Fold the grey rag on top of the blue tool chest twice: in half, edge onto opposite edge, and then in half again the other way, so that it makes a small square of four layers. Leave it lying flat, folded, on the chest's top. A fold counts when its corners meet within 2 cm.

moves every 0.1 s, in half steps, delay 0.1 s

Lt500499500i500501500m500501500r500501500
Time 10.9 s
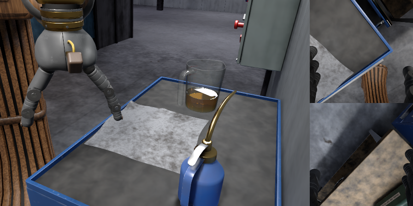C526 R357553306500600500594500535126t500425645i523574647m500574647r477574647e328522382 L467553348500600500406500465126t500576645i523426647m500426647r477426647e439522424

L499504502t500491500i500509500m500509500r500509500
L499514502t500488500i500512500m500512500r500512500
L500516500t500489500i500511500m500511500r500511500
Lt500491500i500511500m500511500r500511500
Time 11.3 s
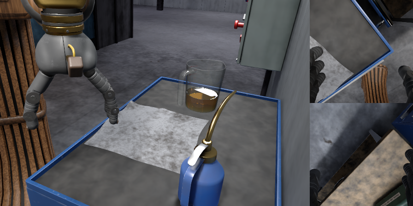C526 R357553306500600500594500535126t500425645i523574647m500574647r477574647e328522382 L467555348500600500407500465113t500567645i523436647m500436647r477436647e438523424

R499498502 Lt500493500i500511500m500511500r500511500
Lt500494500i500511500m500511500r500511500
Lt500494500i500511500m500511500r500511500
Lt500493500i500511500m500511500r500511500
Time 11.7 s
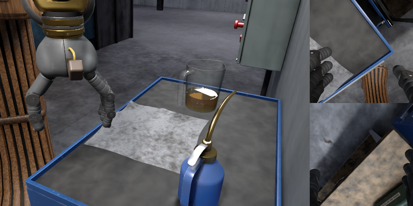C526 R356553306500600500594500535126t500425645i523574647m500574647r477574647e328522382 L467555348500600500406500465093t500559646i523448647m500448647r477448647e438523424

Lt500492499i500511500m500511500r500511500
Lt500491499i500511500m500511500r500511500
Lt500490500i500512500m500512500r500512500
R502492501e500494500 L499492502t500490500i500512500m500512500r500512500e500494500
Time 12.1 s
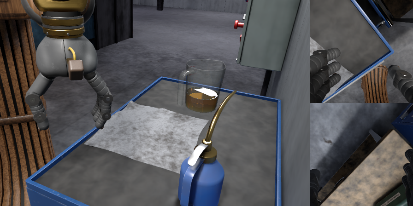C526 R356553306500600500594500535126t500425645i523574647m500574647r477574647e328522382 L468555348500600500406500465069t500549645i523463647m500463647r477463647e438523424

R502482501e500484500 L499482502t500490500i500505500m500505500r500505500e500484500
R499478502e500478500 L499478502t500490500i500505500m500505500r500505500e500480500
R499484502e500486500 L499486502t500489500e500486500
Lt500496500i500501500m500501500r500501500
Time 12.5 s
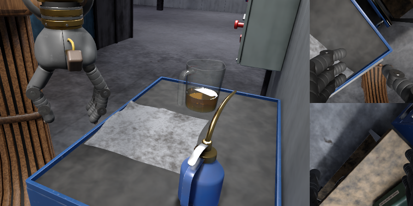C526 R357549306500600500594500535126t500425645i523574647m500574647r477574647e328519382 L467552348500600500407500465053t500540645i523469647m500469647r477469647e438520424

R500500500 L500500500t500491499i500506499m500506499r500506499
Lt500496500i500501500m500501500r500501500
hold
Lt500489498i500504499m500504499r500504499
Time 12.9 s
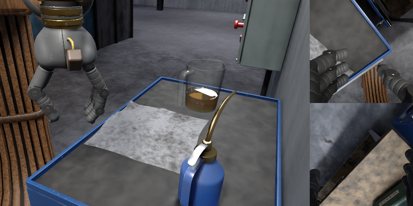C526 R357550306500600500594500535126t500425645i523574647m500574647r477574647e328519382 L467552348500600500406500465043t500533645i523473647m500473647r477473647e438520424

L500498503t500498500i500499500m500499500r500499500
L502502504498502499500
L504508508498504499500
L507512513498506496500
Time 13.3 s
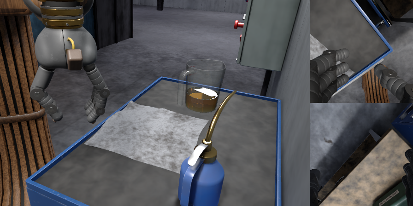C526 R356549306500600500594500535126t500425645i523574647m500574647r477574647e328519382 L468552349501600500406500466039t500529645i523473647m500473647r477473647e438520425

L508518519498508493500
L510522526498510493500
L512524530496512492500
L514526537496514489500
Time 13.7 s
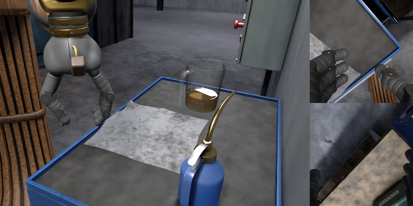C526 R356549306500600500594500535126t500425645i523574647m500574647r477574647e328519382 L470557354506600497404505473041t500530645i523472647m500472647r477472647e437528431

L515528542496516489500
L514528547497518488500
L512528553497520485500
L509524559497522485500
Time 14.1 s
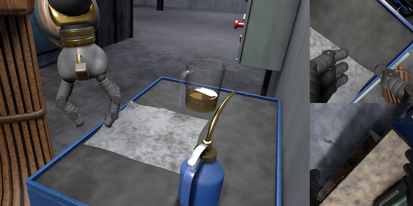C526 R357549306500600500594500535126t500425645i523574647m500574647r477574647e328519382 L473563363514599493402513485041t500530645i523472647m500472647r477472647e436537439

L509520566498522483500
L508518567499522482500
L505514568501522483500
L501508570501522483500
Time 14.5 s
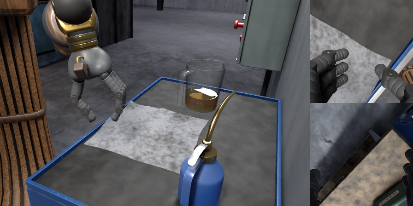C526 R357549306500600500594500535126t500425645i523574647m500574647r477574647e328519382 L475568377525596488403526501041t500530645i523472647m500472647r477472647e433548454

L499502571502522481500
L498498567504520483500
L496496563502520484500
L494494559504518485500
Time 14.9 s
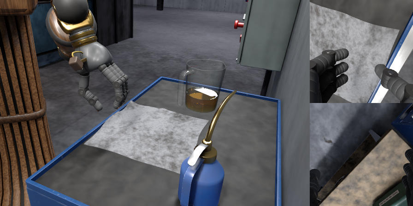C526 R356549306500600500594500535126t500425645i523574647m500574647r477574647e328519382 L475568394537592484410540519041t500530645i523472647m500472647r477472647e429557474

L493490556504516485500
L494488549503514487500
L495490542503512490500
L494490533503510493500
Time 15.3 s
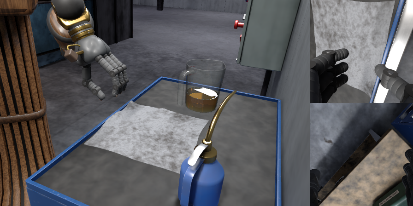C526 R356549306500600500594500535126t500425645i523574647m500574647r477574647e328519382 L473565405544588481417548530041t500530645i523472647m500472647r477472647e427559486

L494492526502508494500
L496496517501506496500
L498498509
hold
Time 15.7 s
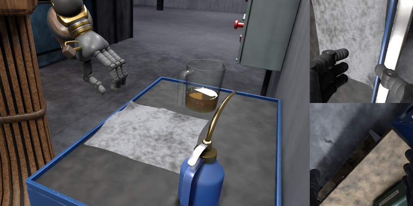C526 R357549306500600500594500535126t500425645i523574647m500574647r477574647e328519382 L473564409546587480421550535041t500530645i523472647m500472647r477472647e426560490

hold
L502510497503500505500
L504522495507500513500
L507532495509500520500
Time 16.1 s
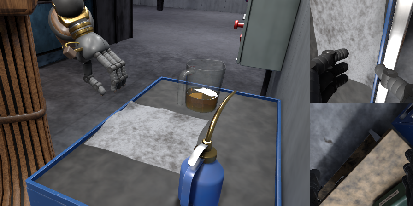C526 R356549306500600500594500535126t500425645i523574647m500574647r477574647e328519382 L473567408542589482418545536041t500530645i523472647m500472647r477472647e429559489

L507538495511500524500
L507540495512500527500
L507540495512500527500
L507540495510500526500
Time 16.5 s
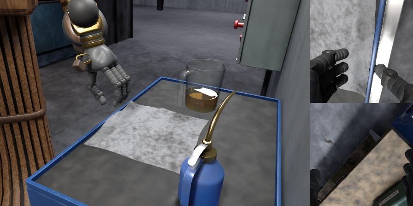C526 R357549306500600500594500535126t500425645i523574647m500574647r477574647e328519382 L474576407523597491411525539041t500530645i523472647m500472647r477472647e440556488

L505538494510502526500
L505532494508502522500
L505526497508500516500
L504518498506500512500
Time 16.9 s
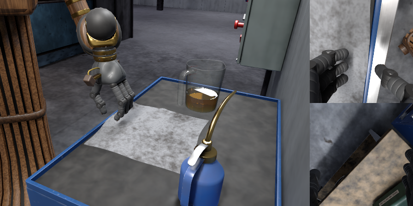C526 R357549306500600500594500535126t500425645i523574647m500574647r477574647e328519382 L475584406507600497409507540041t500530645i523472647m500472647r477472647e447553485

L501510498502500507500
L500504500500500503500
hold
hold
hold
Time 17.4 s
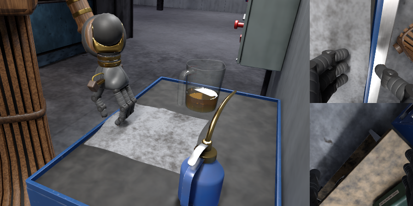C526 R356549306500600500594500535126t500425645i523574647m500574647r477574647e328519382 L475585406503600499409504541041t500530645i523472647m500472647r477472647e448553485

L499502502
L495506503
L495508503
L496508502
L499508502
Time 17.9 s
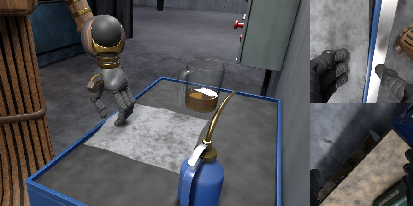C526 R357549306500600500594500535126t500425645i523574647m500574647r477574647e328519382 L474587406503600499409504541041t500530645i523472647m500472647r477472647e447553485

L500508500
L500510500
L500500500i500499500m500499500r500499500
hold
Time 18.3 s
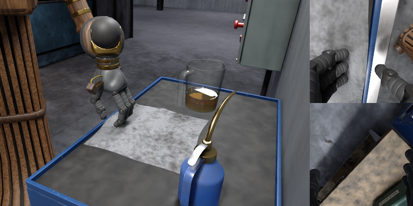C526 R356549306500600500594500535126t500425645i523574647m500574647r477574647e328519382 L474587406504600498409505540041t500530645i523472646m500472646r477472646e446553485

hold
hold
hold
hold
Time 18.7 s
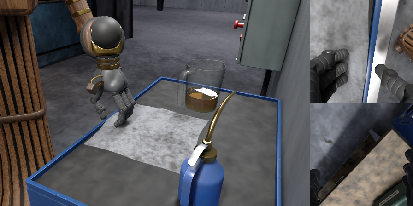C526 R357549306500600500594500535126t500425645i523574647m500574647r477574647e328519382 L474587406504600499409504541041t500530645i523472646m500472646r477472646e447553485

L500502503
L500504503t500497500i500502500m500502500r500502500
L498504503t500496499i500501500m500501500r500501500
L495502503t500497500i500503500m500503500r500503500
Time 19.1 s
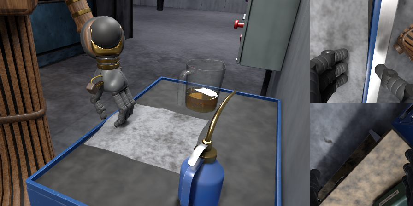C526 R356549306500600500594500535126t500425645i523574647m500574647r477574647e328519382 L474587406504600498409504541040t500529645i523472646m500472646r477472646e446553486

L493502505500502503500i500501500m500501500r500501500
L495502503t500496499i500502500m500502500r500502500
L495502503t500495500i500504500m500504500r500504500
L495502503
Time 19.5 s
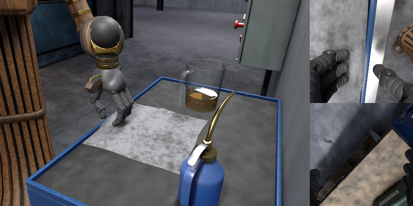C526 R356549306500600500594500535126t500425645i523574647m500574647r477574647e328519382 L473587407503600498409504541036t500527645i523473646m500473646r477473646e446553486

L495502503t500496500i500504500m500504500r500504500
L495502503t500496500i500504500m500504500r500504500
L495502503t500496500i500504500m500504500r500504500
L495502503t500496500i500504500m500504500r500504500
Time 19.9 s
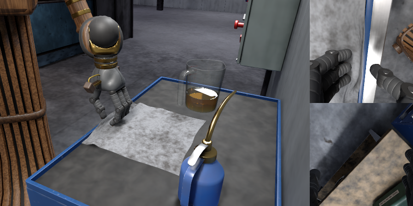C526 R356549306500600500594500535126t500425645i523574647m500574647r477574647e328519382 L472587407503600498409503541027t500522645i523477646m500477646r477477646e446554487

Lt500496500i500504500m500504500r500504500
L499500502t500496500i500504500m500504500
L500496500i500504500m500504500r500504500
L501494498t500496500i500504500m500504500
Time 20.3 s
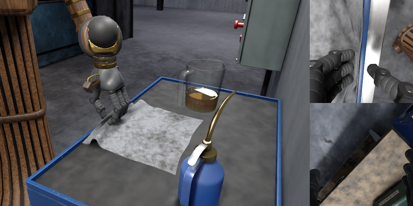C526 R356549306500600500594500535126t500425645i523574647m500574647r477574647e328519382 L472587408503600498409503541018t500518645i523481646m500482646r477481646e445554487

L501492498i500504500m500504500r500504500
L503490500t500496500i500504500m500504500r500504500
L503490500i500504500m500504500
L503494500i500504500m500504500r500504500
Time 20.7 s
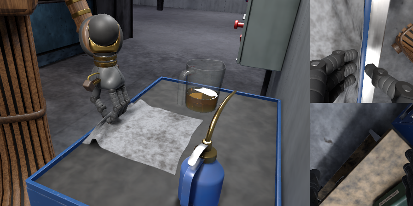C526 R357549306500600500594500535126t500425645i523574647m500574647r477574647e328519382 L472585407503600498409503541009t500514644i523487646m500487646r477486646e446553486

Lr500504500
L500498500t500498500i500501500m500499500r500500501
Lt500495498i500502499m500501499r500501499
Lt500496500i500504500m500504500r500504500
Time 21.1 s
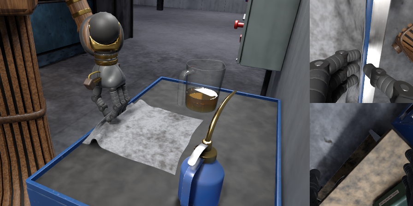C526 R357549306500600500594500535126t500425645i523574647m500574647r477574647e328519382 L473585407503600498409503541005t500512644i523489646m500489646r477489646e447553486

L500500500m500504501
Lt500498501i500503501m500503501
Lt500497500i500504500m500505500r500504500
Lt500496500i500505500m500506499r500504500
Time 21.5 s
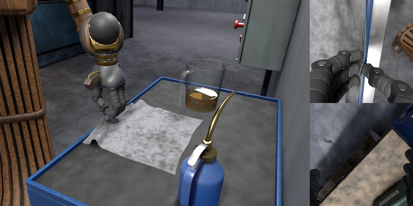C526 R357549306500600500594500535126t500425645i523574647m500574647r477574647e328519382 L473585407503600498409503541000t500509645i523493647m500491647r477492646e447553486

Lt500495500i500505500m500507499r500504500
Lt500499500i500505500m500503499r500505500
Lr500505500
Lt500495498i500502499m500505498r500501500
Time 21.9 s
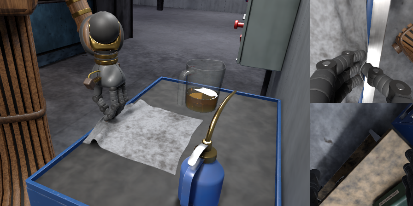C526 R356549306500600500594500535126t500425645i523574647m500574647r477574647e328519382 L473584407503600498409503541000t500509646i523497647m500492648r477497647e447553486

Lt500491496i500503498m500507497r500501498
Lt500488495i500505498m500509497r500503498
Li500504498
L499500502r500502499
hold
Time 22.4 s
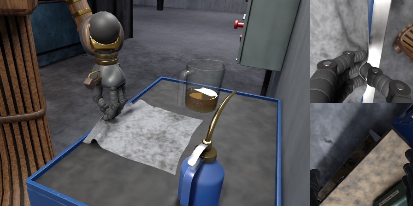C526 R357549306500600500594500535126t500425645i523574647m500574647r477574647e328519382 L473584407503600498409503541000t500507645i523499646m500491648r477500645e447553486

hold
L500498500m500510496
hold
L500496500500500497500
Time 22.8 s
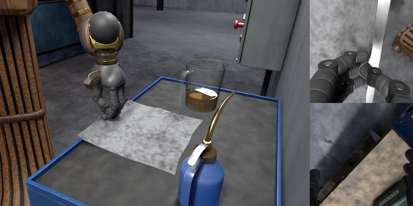C526 R356549306500600500594500535126t500425645i523574647m500574647r477574647e328519382 L473584407503600498409503541000t500507645i523501645m500491649r477500645e447553486

L499492502494500485500
L499488502487500474500
L500484500489500478500
L503484500494500488500
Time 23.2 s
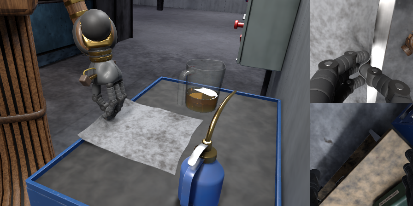C526 R357549306500600500594500535126t500425645i523574647m500574647r477574647e328519382 L473583407515599493410516541000t500507645i523502645m500491649r477500645e443555488

L504490498
L503498500
hold
hold
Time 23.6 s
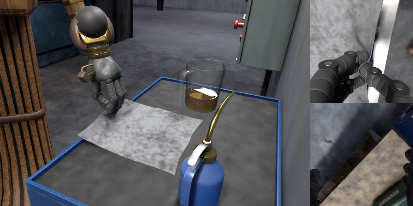C526 R357549306500600500594500535126t500425645i523574647m500574647r477574647e328519382 L474581407518598491411520541000t500506645i523502645m500491649r477500645e441555489

hold
hold
hold
hold
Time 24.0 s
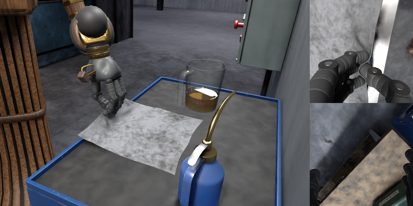C526 R356549306500600500594500535126t500425645i523574647m500574647r477574647e328519382 L473581407518598491411520541000t500506645i523502645m500491649r477500645e441555489

hold
L511498496502498501500
L524496489502498504500
L541496481504500508500
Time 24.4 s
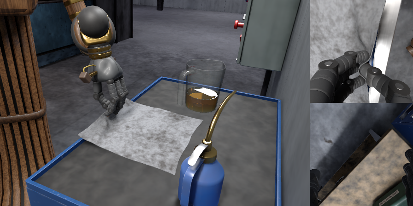C526 R356549306500600500594500535126t500425645i523574647m500574647r477574647e328519382 L476581406517598492410518540000t500506645i523502645m500491649r477500645e444554487

L550496476505500509500
L560496473505500509500
L564496472506500512500
L565496470506500512500
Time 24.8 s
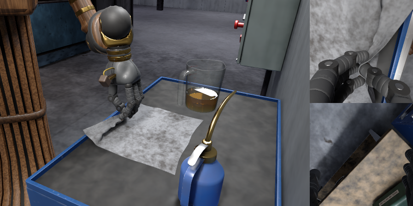C526 R357549306500600500594500535126t500425645i523574647m500574647r477574647e328519382 L489580400508600497409509541000t500506645i523502645m500491649r477500645e455548479

L565496470504502511500
L562498470504502508500
L565500470502500507500
L565500470
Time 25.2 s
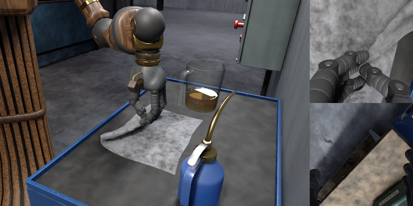C526 R357549306500600500594500535126t500425645i523574647m500574647r477574647e328519382 L501580394501600500409501541000t500506645i523502645m500491649r477500645e461541470

L562502470
L562504470
L561506472
L553512476
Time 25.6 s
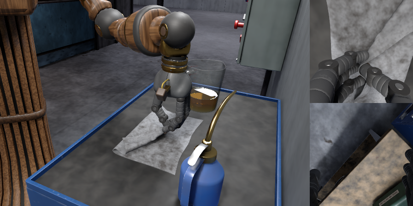C526 R357549306500600500594500535126t500425645i523574647m500574647r477574647e328519382 L517581387500600500409500541000t500506645i523502645m500491649r477500645e468530456

L542516480
L532516485
L524512489
L515508494
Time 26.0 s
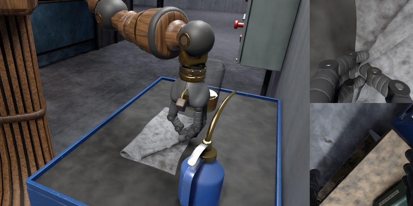C526 R357549306500600500594500535126t500425645i523574647m500574647r477574647e328519382 L525585383500600500409500541000t500506645i523502645m500491649r477500645e470521448

L508506496
L504502498
hold
hold
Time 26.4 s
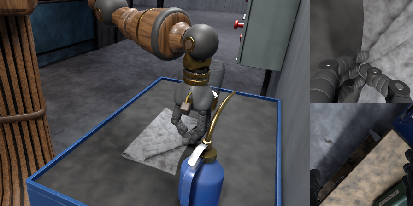C526 R357549306500600500594500535126t500425645i523574647m500574647r477574647e328519382 L526585382500600500409500541000t500506645i523502645m500491649r477500645e470519447

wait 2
L503500500t500492496i500499500m500509496r500499500
L507500498500500497500t500496498i500496501m500506497r500496501
L507498495498500496500t500506499i500487502m500498498r500488502
L505500494498500496500t500504500i500491502m500501498r500492502
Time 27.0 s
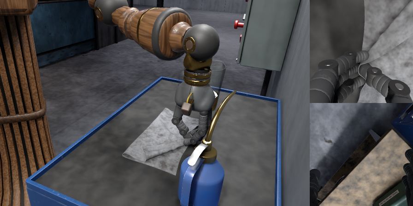C526 R357549306500600500594500535126t500425645i523574647m500574647r477574647e328519382 L527586382502600500409502541000t500506645i523500645m500490648r477498645e470519446

L503500490498504496500t500513500i500486501m500493498r500487501
L501498486497508495500t500506500i500495500m500498499r500496500
L498498480496514492500t500510500i500490500m500491500r500490500
L496500476496520492500t500503500i500496500m500497500r500496500
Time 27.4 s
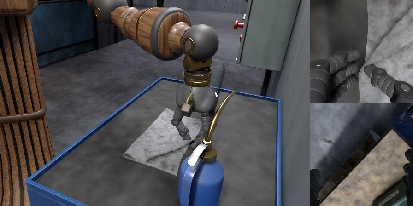C526 R357549306500600500594500535126t500425645i523574647m500574647r477574647e328519382 L528585380504600498410505544010t500515645i523488647m500487646r477488646e469519445

L494498475495524493500t500508500i500491500m500492500r500491500
L493496474493528492500t500504500i500496500m500496500r500496500
L491496473495530493500t500508500i500492500m500492500r500492500
L490496474497530495500t500504500i500496500m500496500r500496500
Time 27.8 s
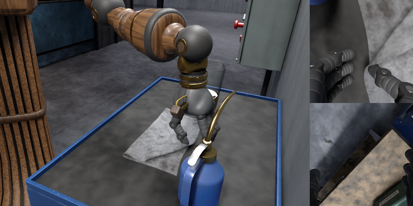C526 R357549306500600500594500535126t500425645i523574647m500574647r477574647e328519382 L527585373510599492422513562024t500521645i523480647m500480646r477480646e467520444

L493496477495524496500t500507500i500493500m500493500r500493500
L495498483495518496500
L499498492497510498500
hold
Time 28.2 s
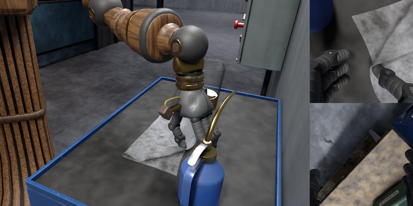C526 R356549306500600500594500535126t500425645i523574647m500574647r477574647e328519382 L526585368512599488434517573037t500528645i523474647m500473646r477473646e466520443

hold
L500498500500500500500
hold
L500498500500502500500t500504500i500496500m500496500r500496500
L499486502501508498500t500506500i500494500m500495500r500495500
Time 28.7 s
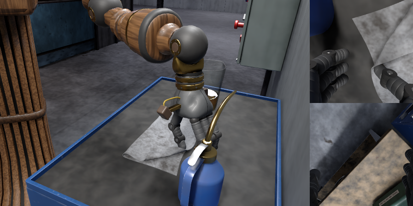C526 R357549306500600500594500535126t500425645i523574647m500574647r477574647e328519382 L526585368511599487434517574039t500529645i523473647m500472646r477472646e466519443

L496472502500514497500r500495500
L493466505502522497500m500497500
L493466509505530497500
L490472515505532497500
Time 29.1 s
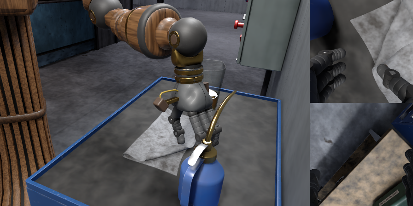C526 R357549306500600500594500535126t500425645i523574647m500574647r477574647e328519382 L525579369512598487446517582049t500534645i523467647m500468646r477467646e466522445

L489482520506532499500
L491488521507532501500
L490490522509532502500
L490490522509532502500
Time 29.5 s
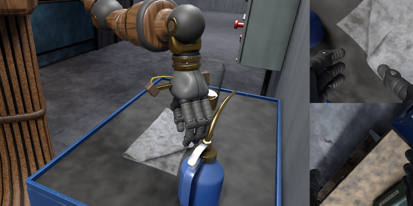C526 R356549306500600500594500535126t500425645i523574647m500574647r477574647e328519382 L523575372510599489465514593050t500534645i523467647m500467646r477467646e467524448

L488488521507532501500
L488490521507532501500
L490490522506532502500
L490488522506532502500
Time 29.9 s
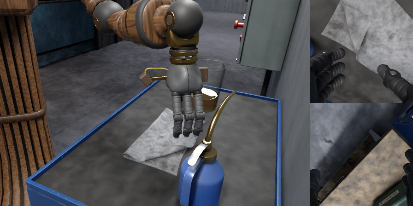C526 R357549306500600500594500535126t500425645i523574647m500574647r477574647e328519382 L520573377507599493490508599050t500534645i523467647m500467646r477467646e467526451

L490490522507532503500
L490490522507532503500
L488490521506532502500
L488490521506532502500
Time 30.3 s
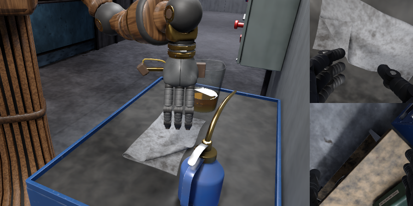C526 R357549306500600500594500535126t500425645i523574647m500574647r477574647e328519382 L518571382504600496515503599050t500534645i523467647m500467646r477467646e468528454

L490490522505532504500
L492490519505528504500
L493492515503520502500
L497496507502510501500
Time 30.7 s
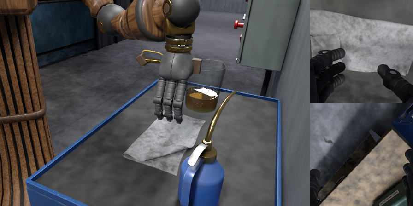C526 R357549306500600500594500535126t500425645i523574647m500574647r477574647e328519382 L516569387501600499538500593050t500534645i523467647m500467646r477467646e469529457

hold
hold
hold
hold
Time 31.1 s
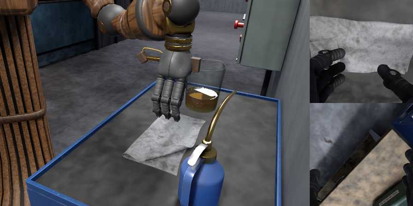C526 R357549306500600500594500535126t500425645i523574647m500574647r477574647e328519382 L515569388500600500542500591050t500534645i523467647m500467646r477467646e469529458

L496516502499500502500
L495534503499498502500
L493548505499498502500
L493554505497498500500
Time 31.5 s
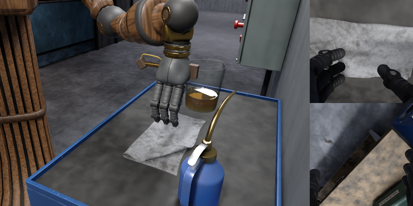C526 R357549306500600500594500535126t500425645i523574647m500574647r477574647e328519382 L515574388500600500541501591050t500534645i523467647m500467646r477467646e468530459

L496552505
L500540503
L500528500
L499518502
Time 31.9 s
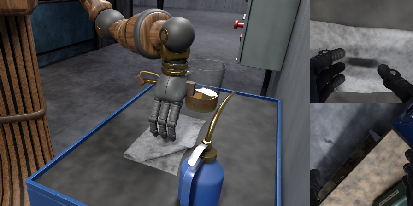C526 R357549306500600500594500535126t500425645i523574647m500574647r477574647e328519382 L514585389499600499540501591050t500534645i523467647m500467646r477467646e466533460

L500508500
hold
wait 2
L499500502
L498500503500498500500
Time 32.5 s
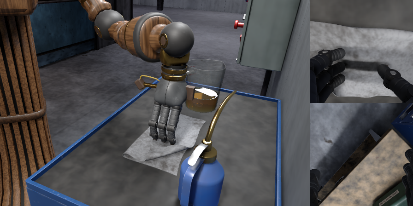C526 R357549306500600500594500535126t500425645i523574647m500574647r477574647e328519382 L514586389499600499540502591050t500534645i523467647m500467646r477467646e466533460

L498502503
hold
L500502500t500498500i500501500m500501500r500501500
Lt500492499i500504500m500503500r500503500
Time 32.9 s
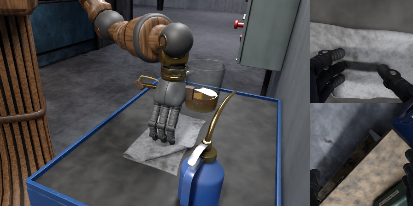C526 R357549306500600500594500535126t500425645i523574647m500574647r477574647e328519382 L514586389499600499540501592050t500534645i523467647m500467646r477467646e466534461

L500502500t500488497i500507499m500506499r500506499
Lt500486497i500507499m500507499r500507499
L500502500t500490498i500506499m500506499r500506499
L500502500t500496500m500504500r500504500
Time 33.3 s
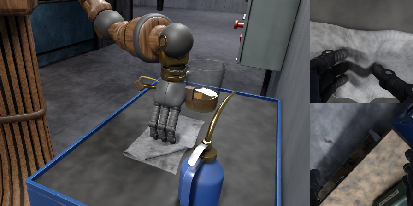C526 R357549306500600500594500535126t500425645i523574647m500574647r477574647e328519382 L514587389499600499540501592033t500524643i523473646m500473646r477473646e466534460

L500502500t500500501i500503500
hold
Lt500502502
L502504501r500501501
Lt500503501i500500501m500500501r500500501
Lt500505501i500498501m500499501r500499501
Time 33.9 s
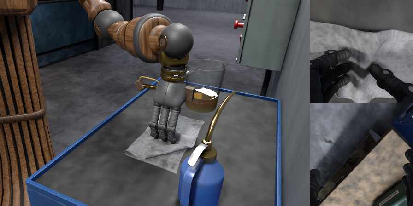C526 R356549306500600500594500535126t500425645i523574647m500574647r477574647e328519382 L514587389500600499540502592029t500522644i523476646m500476646r477475646e466534460

Lt500507501i500497501m500497501r500497500
Lt500507501i500496500
L500504500t500507501m500496500r500497500
Lt500506501i500496500r500497500
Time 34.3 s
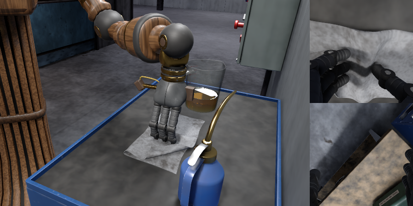C526 R356549306500600500594500535126t500425645i523574647m500574647r477574647e328519382 L514587389500600499540502592035t500526644i523474646m500474646r477473646e466534460

Lt500499500i500501500m500501500r500501500
Lt500493499i500505499m500505499r500504499
L500504503t500488498i500507499m500508499r500507499
Lt500488497i500507499m500507499
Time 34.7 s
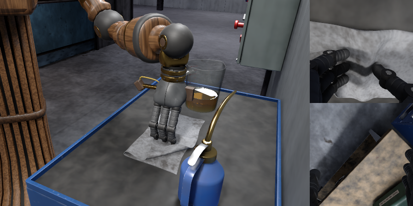C526 R356549306500600500594500535126t500425645i523574647m500574647r477574647e328519382 L514587389500600499540501592032t500525644i523475646m500475646r477474646e466534460

Lt500490497i500506499m500506499r500505499
Lt500493498i500505499m500505499r500505499
Lt500497500i500503500r500503500
L502502501t500501502i500501501m500501501
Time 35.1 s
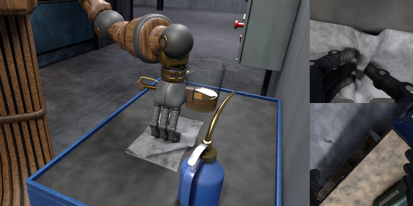C526 R356549306500600500594500535126t500425645i523574647m500574647r477574647e328519382 L514587389499600499540502592015t500514641i523482645m500482645r477481645e466534460

L502504501t500503502r500500501
Lt500504502
hold
L500506500t500503502i500499501r500499501
hold
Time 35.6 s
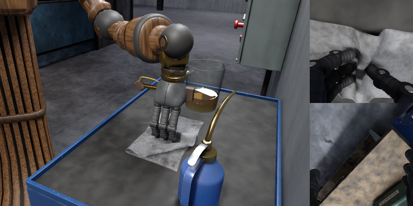C526 R356549306500600500594500535126t500425645i523574647m500574647r477574647e328519382 L514587389499600498540502592016t500516643i523483646m500482646r477481646e466534460

Lt500504502m500499501
L502508501t500502502
Lt500497500i500501500m500502500r500502500
Lt500492498i500504499m500504499r500504499
Lt500491497i500505499m500505499r500505499
L501506498t500492497i500505499m500505499r500505499
L500506500t500494498i500504499m500504499r500504499
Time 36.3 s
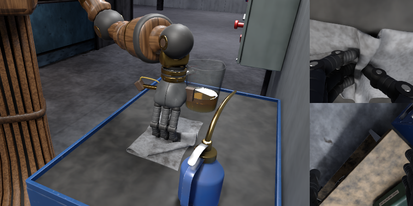C526 R356549306500600500594500535126t500425645i523574647m500574647r477574647e328519382 L514587389499600498540502592006t500509642i523486645m500486645r477485645e466533460

L502506501i500504500m500504500r500504500
Lt500497499m500503500
Lt500497499m500503500
Lt500496499i500502500m500504500r500502500
hold
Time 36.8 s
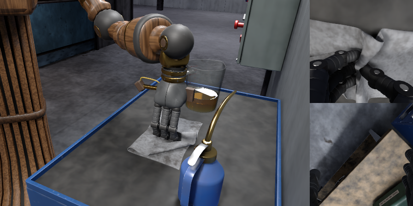C526 R356549306500600500594500535126t500425645i523574647m500574647r477574647e328519382 L514587388499600498540502592001t500507642i523491645m500488645r477491645e466533460

Lt500495499i500502500r500502500
Lt500495498i500502500m500505499
Lr500502500
Lt500494498i500502500m500506499
hold
L502496501t500495498
L502490501t500495498
L502480501r500501500
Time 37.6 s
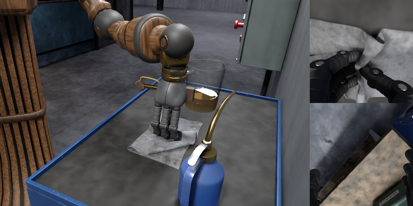C526 R356549306500600500594500535126t500425645i523574647m500574647r477574647e328519382 L514586389499600499540502592001t500506642i523492645m500488646r477492645e466533460

L502464501
L502448501501506498500
L503438502501514496500t500496499
L506438505501520493500
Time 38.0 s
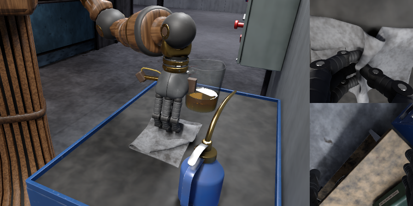C526 R357549306500600500594500535126t500425645i523574647m500574647r477574647e328519382 L515579389500600499541501591001t500506642i523493645m500488646r477492645e467532460

L507444503499526492500
L507450503497530490500i500501500
L506456505497530490500
L506460505499528492500m500507498
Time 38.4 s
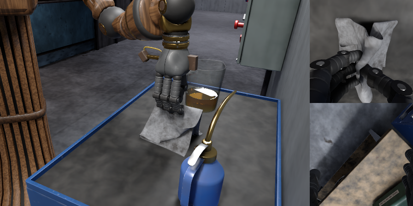C526 R357549306500600500594500535126t500425645i523574647m500574647r477574647e328519382 L516567389506600497558499582001t500506643i523493645m500487647r477493645e469531462

L506460505500528490500t500495498i500501500r500501500
L506464502500526490500
L504472501499522492500
L503478502499516494500i500501500
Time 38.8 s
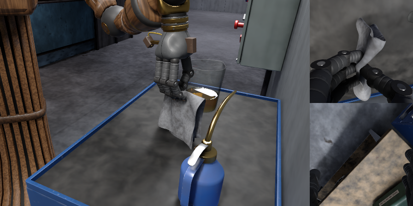C526 R357549306500600500594500535126t500425645i523574647m500574647r477574647e328519382 L518558390513599495575494566001t500506643i523494645m500487647r477493645e471530464

L503484502501512496500
L503490502500508497500
Lm500508498
L499498502
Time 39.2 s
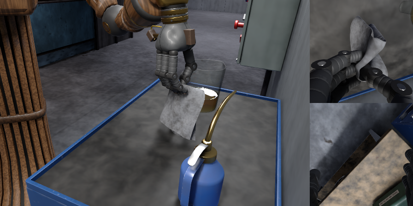C526 R357549306500600500594500535126t500425645i523574647m500574647r477574647e328519382 L519555390516599493580491559001t500506643i523494645m500487647r477493645e472530464

hold
Lr500501500
Li500501500
hold
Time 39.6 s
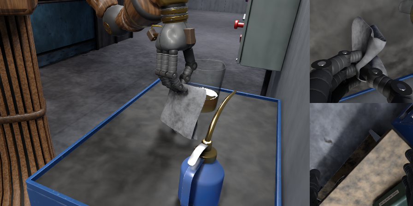C526 R357549306500600500594500535126t500425645i523574647m500574647r477574647e328519382 L519554390516599493580491559000t500506643i523494645m500488647r477493645e472530464

Lt500494498
hold
hold
Li500501499r500501500
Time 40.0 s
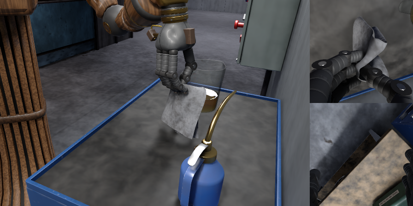C526 R357549306500600500594500535126t500425645i523574647m500574647r477574647e328519382 L519554390516599493580492560000t500506643i523495645m500488648r477494645e472530464

Lm500509497
L498500499t500494497
L492504494502500501500i500501500
L483508489
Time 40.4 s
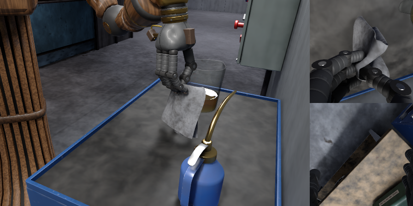C526 R357549306500600500594500535126t500425645i523574647m500574647r477574647e328519382 L518555390515599493580492560000t500505643i523495644m500487648r477495645e471530463

L477516484502500504500
L471524479
L464526474502500504500
L458524469503500505500
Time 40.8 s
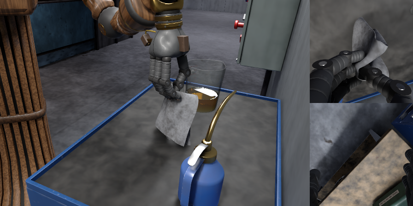C526 R357549306500600500594500535126t500425645i523574647m500574647r477574647e328519382 L514558387513599494580493559000t500505643i523496645m500487648r477495645e468532460

L455524467504500508500
L455528467504500508500
L457532468504498508500
L458534469504500511500
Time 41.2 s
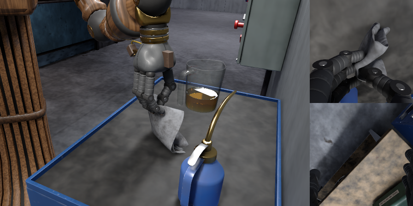C526 R357549306500600500594500535126t500425645i523574647m500574647r477574647e328519382 L504565379508600497580495559000t500505643i523496645m500487648r477495645e461533453

L461536472504500511500
L460540473502500507500
L463542473500500503500
L466542475
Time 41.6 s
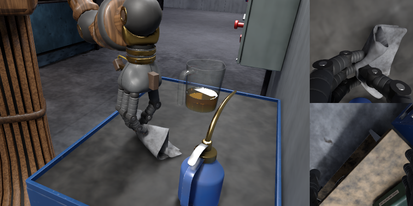C526 R357549306500600500594500535126t500425645i523574647m500574647r477574647e328519382 L494574372500600500580500559000t500505643i523496645m500487648r477495645e453533446

L469536478500500500500
L474530484
L480524487
L485520490
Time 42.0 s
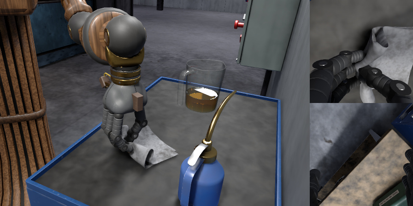C526 R356549306500600500594500535126t500425645i523574647m500574647r477574647e328519382 L488581368500600501580499559000t500505643i523496645m500487648r477495645e450534443

L489512494
L493508497
hold
hold
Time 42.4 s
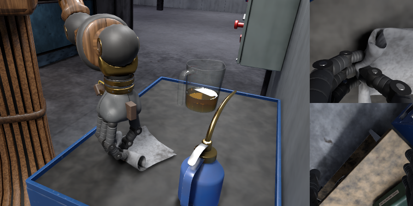C526 R357549306500600500594500535126t500425645i523574647m500574647r477574647e328519382 L485585366500600501580499560000t500505643i523496645m500487648r477495645e447534442

L500498500
L498498499t500495498m500508497
L495498496t500501500i500496501m500505498r500497501
L491496495t500508502i500491502m500500499r500492502
L489496494i500492502r500493502
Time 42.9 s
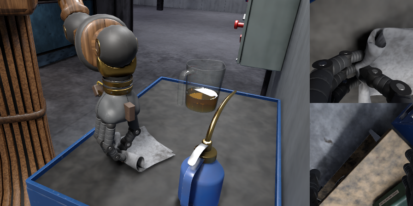C526 R357549306500600500594500535126t500425645i523574647m500574647r477574647e328519382 L484585365500600500580499560002t500507644i523493646m500488647r477492646e447534442

L492496494t500513501i500491501m500495499r500491501
L492498494t500507500i500497500m500498499r500497500
L489498494t500508500i500493500m500494500r500493500
L489498494t500503500i500496500m500497500r500497500
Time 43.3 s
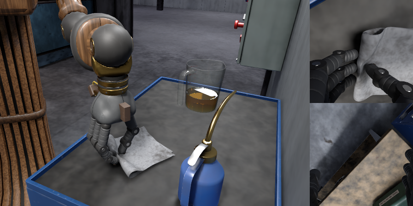C526 R357549306500600500594500535126t500425645i523574647m500574647r477574647e328519382 L482584363500600501580499559015t500517645i523485646m500485646r477485646e445534440

L489498494t500506500i500493500m500494500r500493500
L488496493t500504500i500496500m500496500r500496500
L488494493t500506500i500494500m500494500r500494500
L489490491t500504500i500497500m500496500
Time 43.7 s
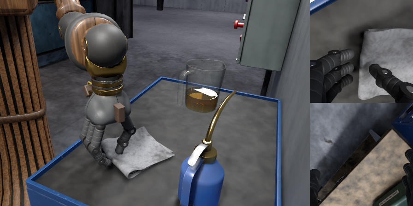C526 R357549306500600500594500535126t500425645i523574647m500574647r477574647e328519382 L480584362500600501580499559026t500522645i523479647m500479646r477479647e444533439

L491484493t500506500i500494500m500494500r500494500
L491474495t500504500i500497500m500496500r500497500
L496450502498500499500t500511500i500489500m500489500r500489500
L503430510497500495500t500518500i500482500m500483500r500483500
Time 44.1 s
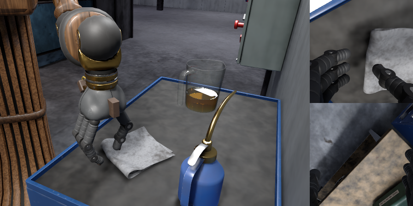C526 R357549306500600500594500535126t500425645i523574647m500574647r477574647e328519382 L478579361500600500580499560035t500527645i523475647m500474646r477474647e443533438

L508430522494500485500m500484500r500484500
L511438534490500477500
L510448542487500474500
L510456542488500473500
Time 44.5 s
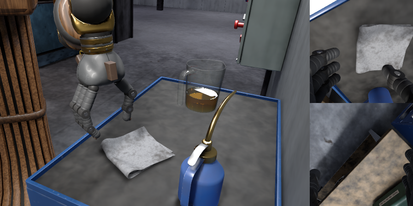C526 R357549306500600500594500535126t500425645i523574647m500574647r477574647e328519382 L480564366514599494580493560067t500543645i523458647m500458647r477458647e442537442

L511464537492500475500
L509468530491500480500
L510474523492500484500
L508480519496500486500
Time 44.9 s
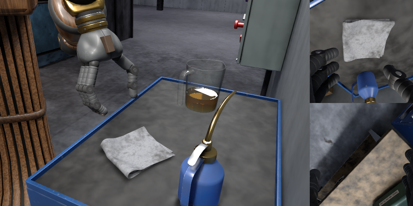C526 R356549306500600500594500535126t500425645i523574647m500574647r477574647e328519382 L483556374532594485578483561069t500544645i523457647m500457647r477458647e439545452

L504486514497500490500
L503490510497500495500
hold
hold
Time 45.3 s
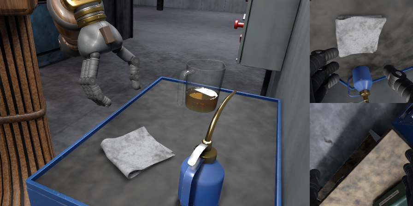C526 R356549306500600500594500535126t500425645i523574647m500574647r477574647e328519382 L484553376536592483577481561069t500544645i523457647m500457647r477458647e438546454

hold
hold
hold
hold
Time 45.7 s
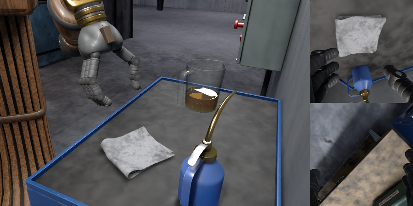C526 R357549306500600500594500535126t500425645i523574647m500574647r477574647e328519382 L484554376536592483577481561069t500544645i523457647m500457647r477458647e438546454

hold
hold
hold
hold
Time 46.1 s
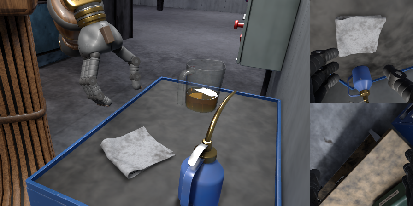C526 R356549306500600500594500535126t500425645i523574647m500574647r477574647e328519382 L484554376536592483577481561069t500544645i523457647m500457647r477458647e438546454

done
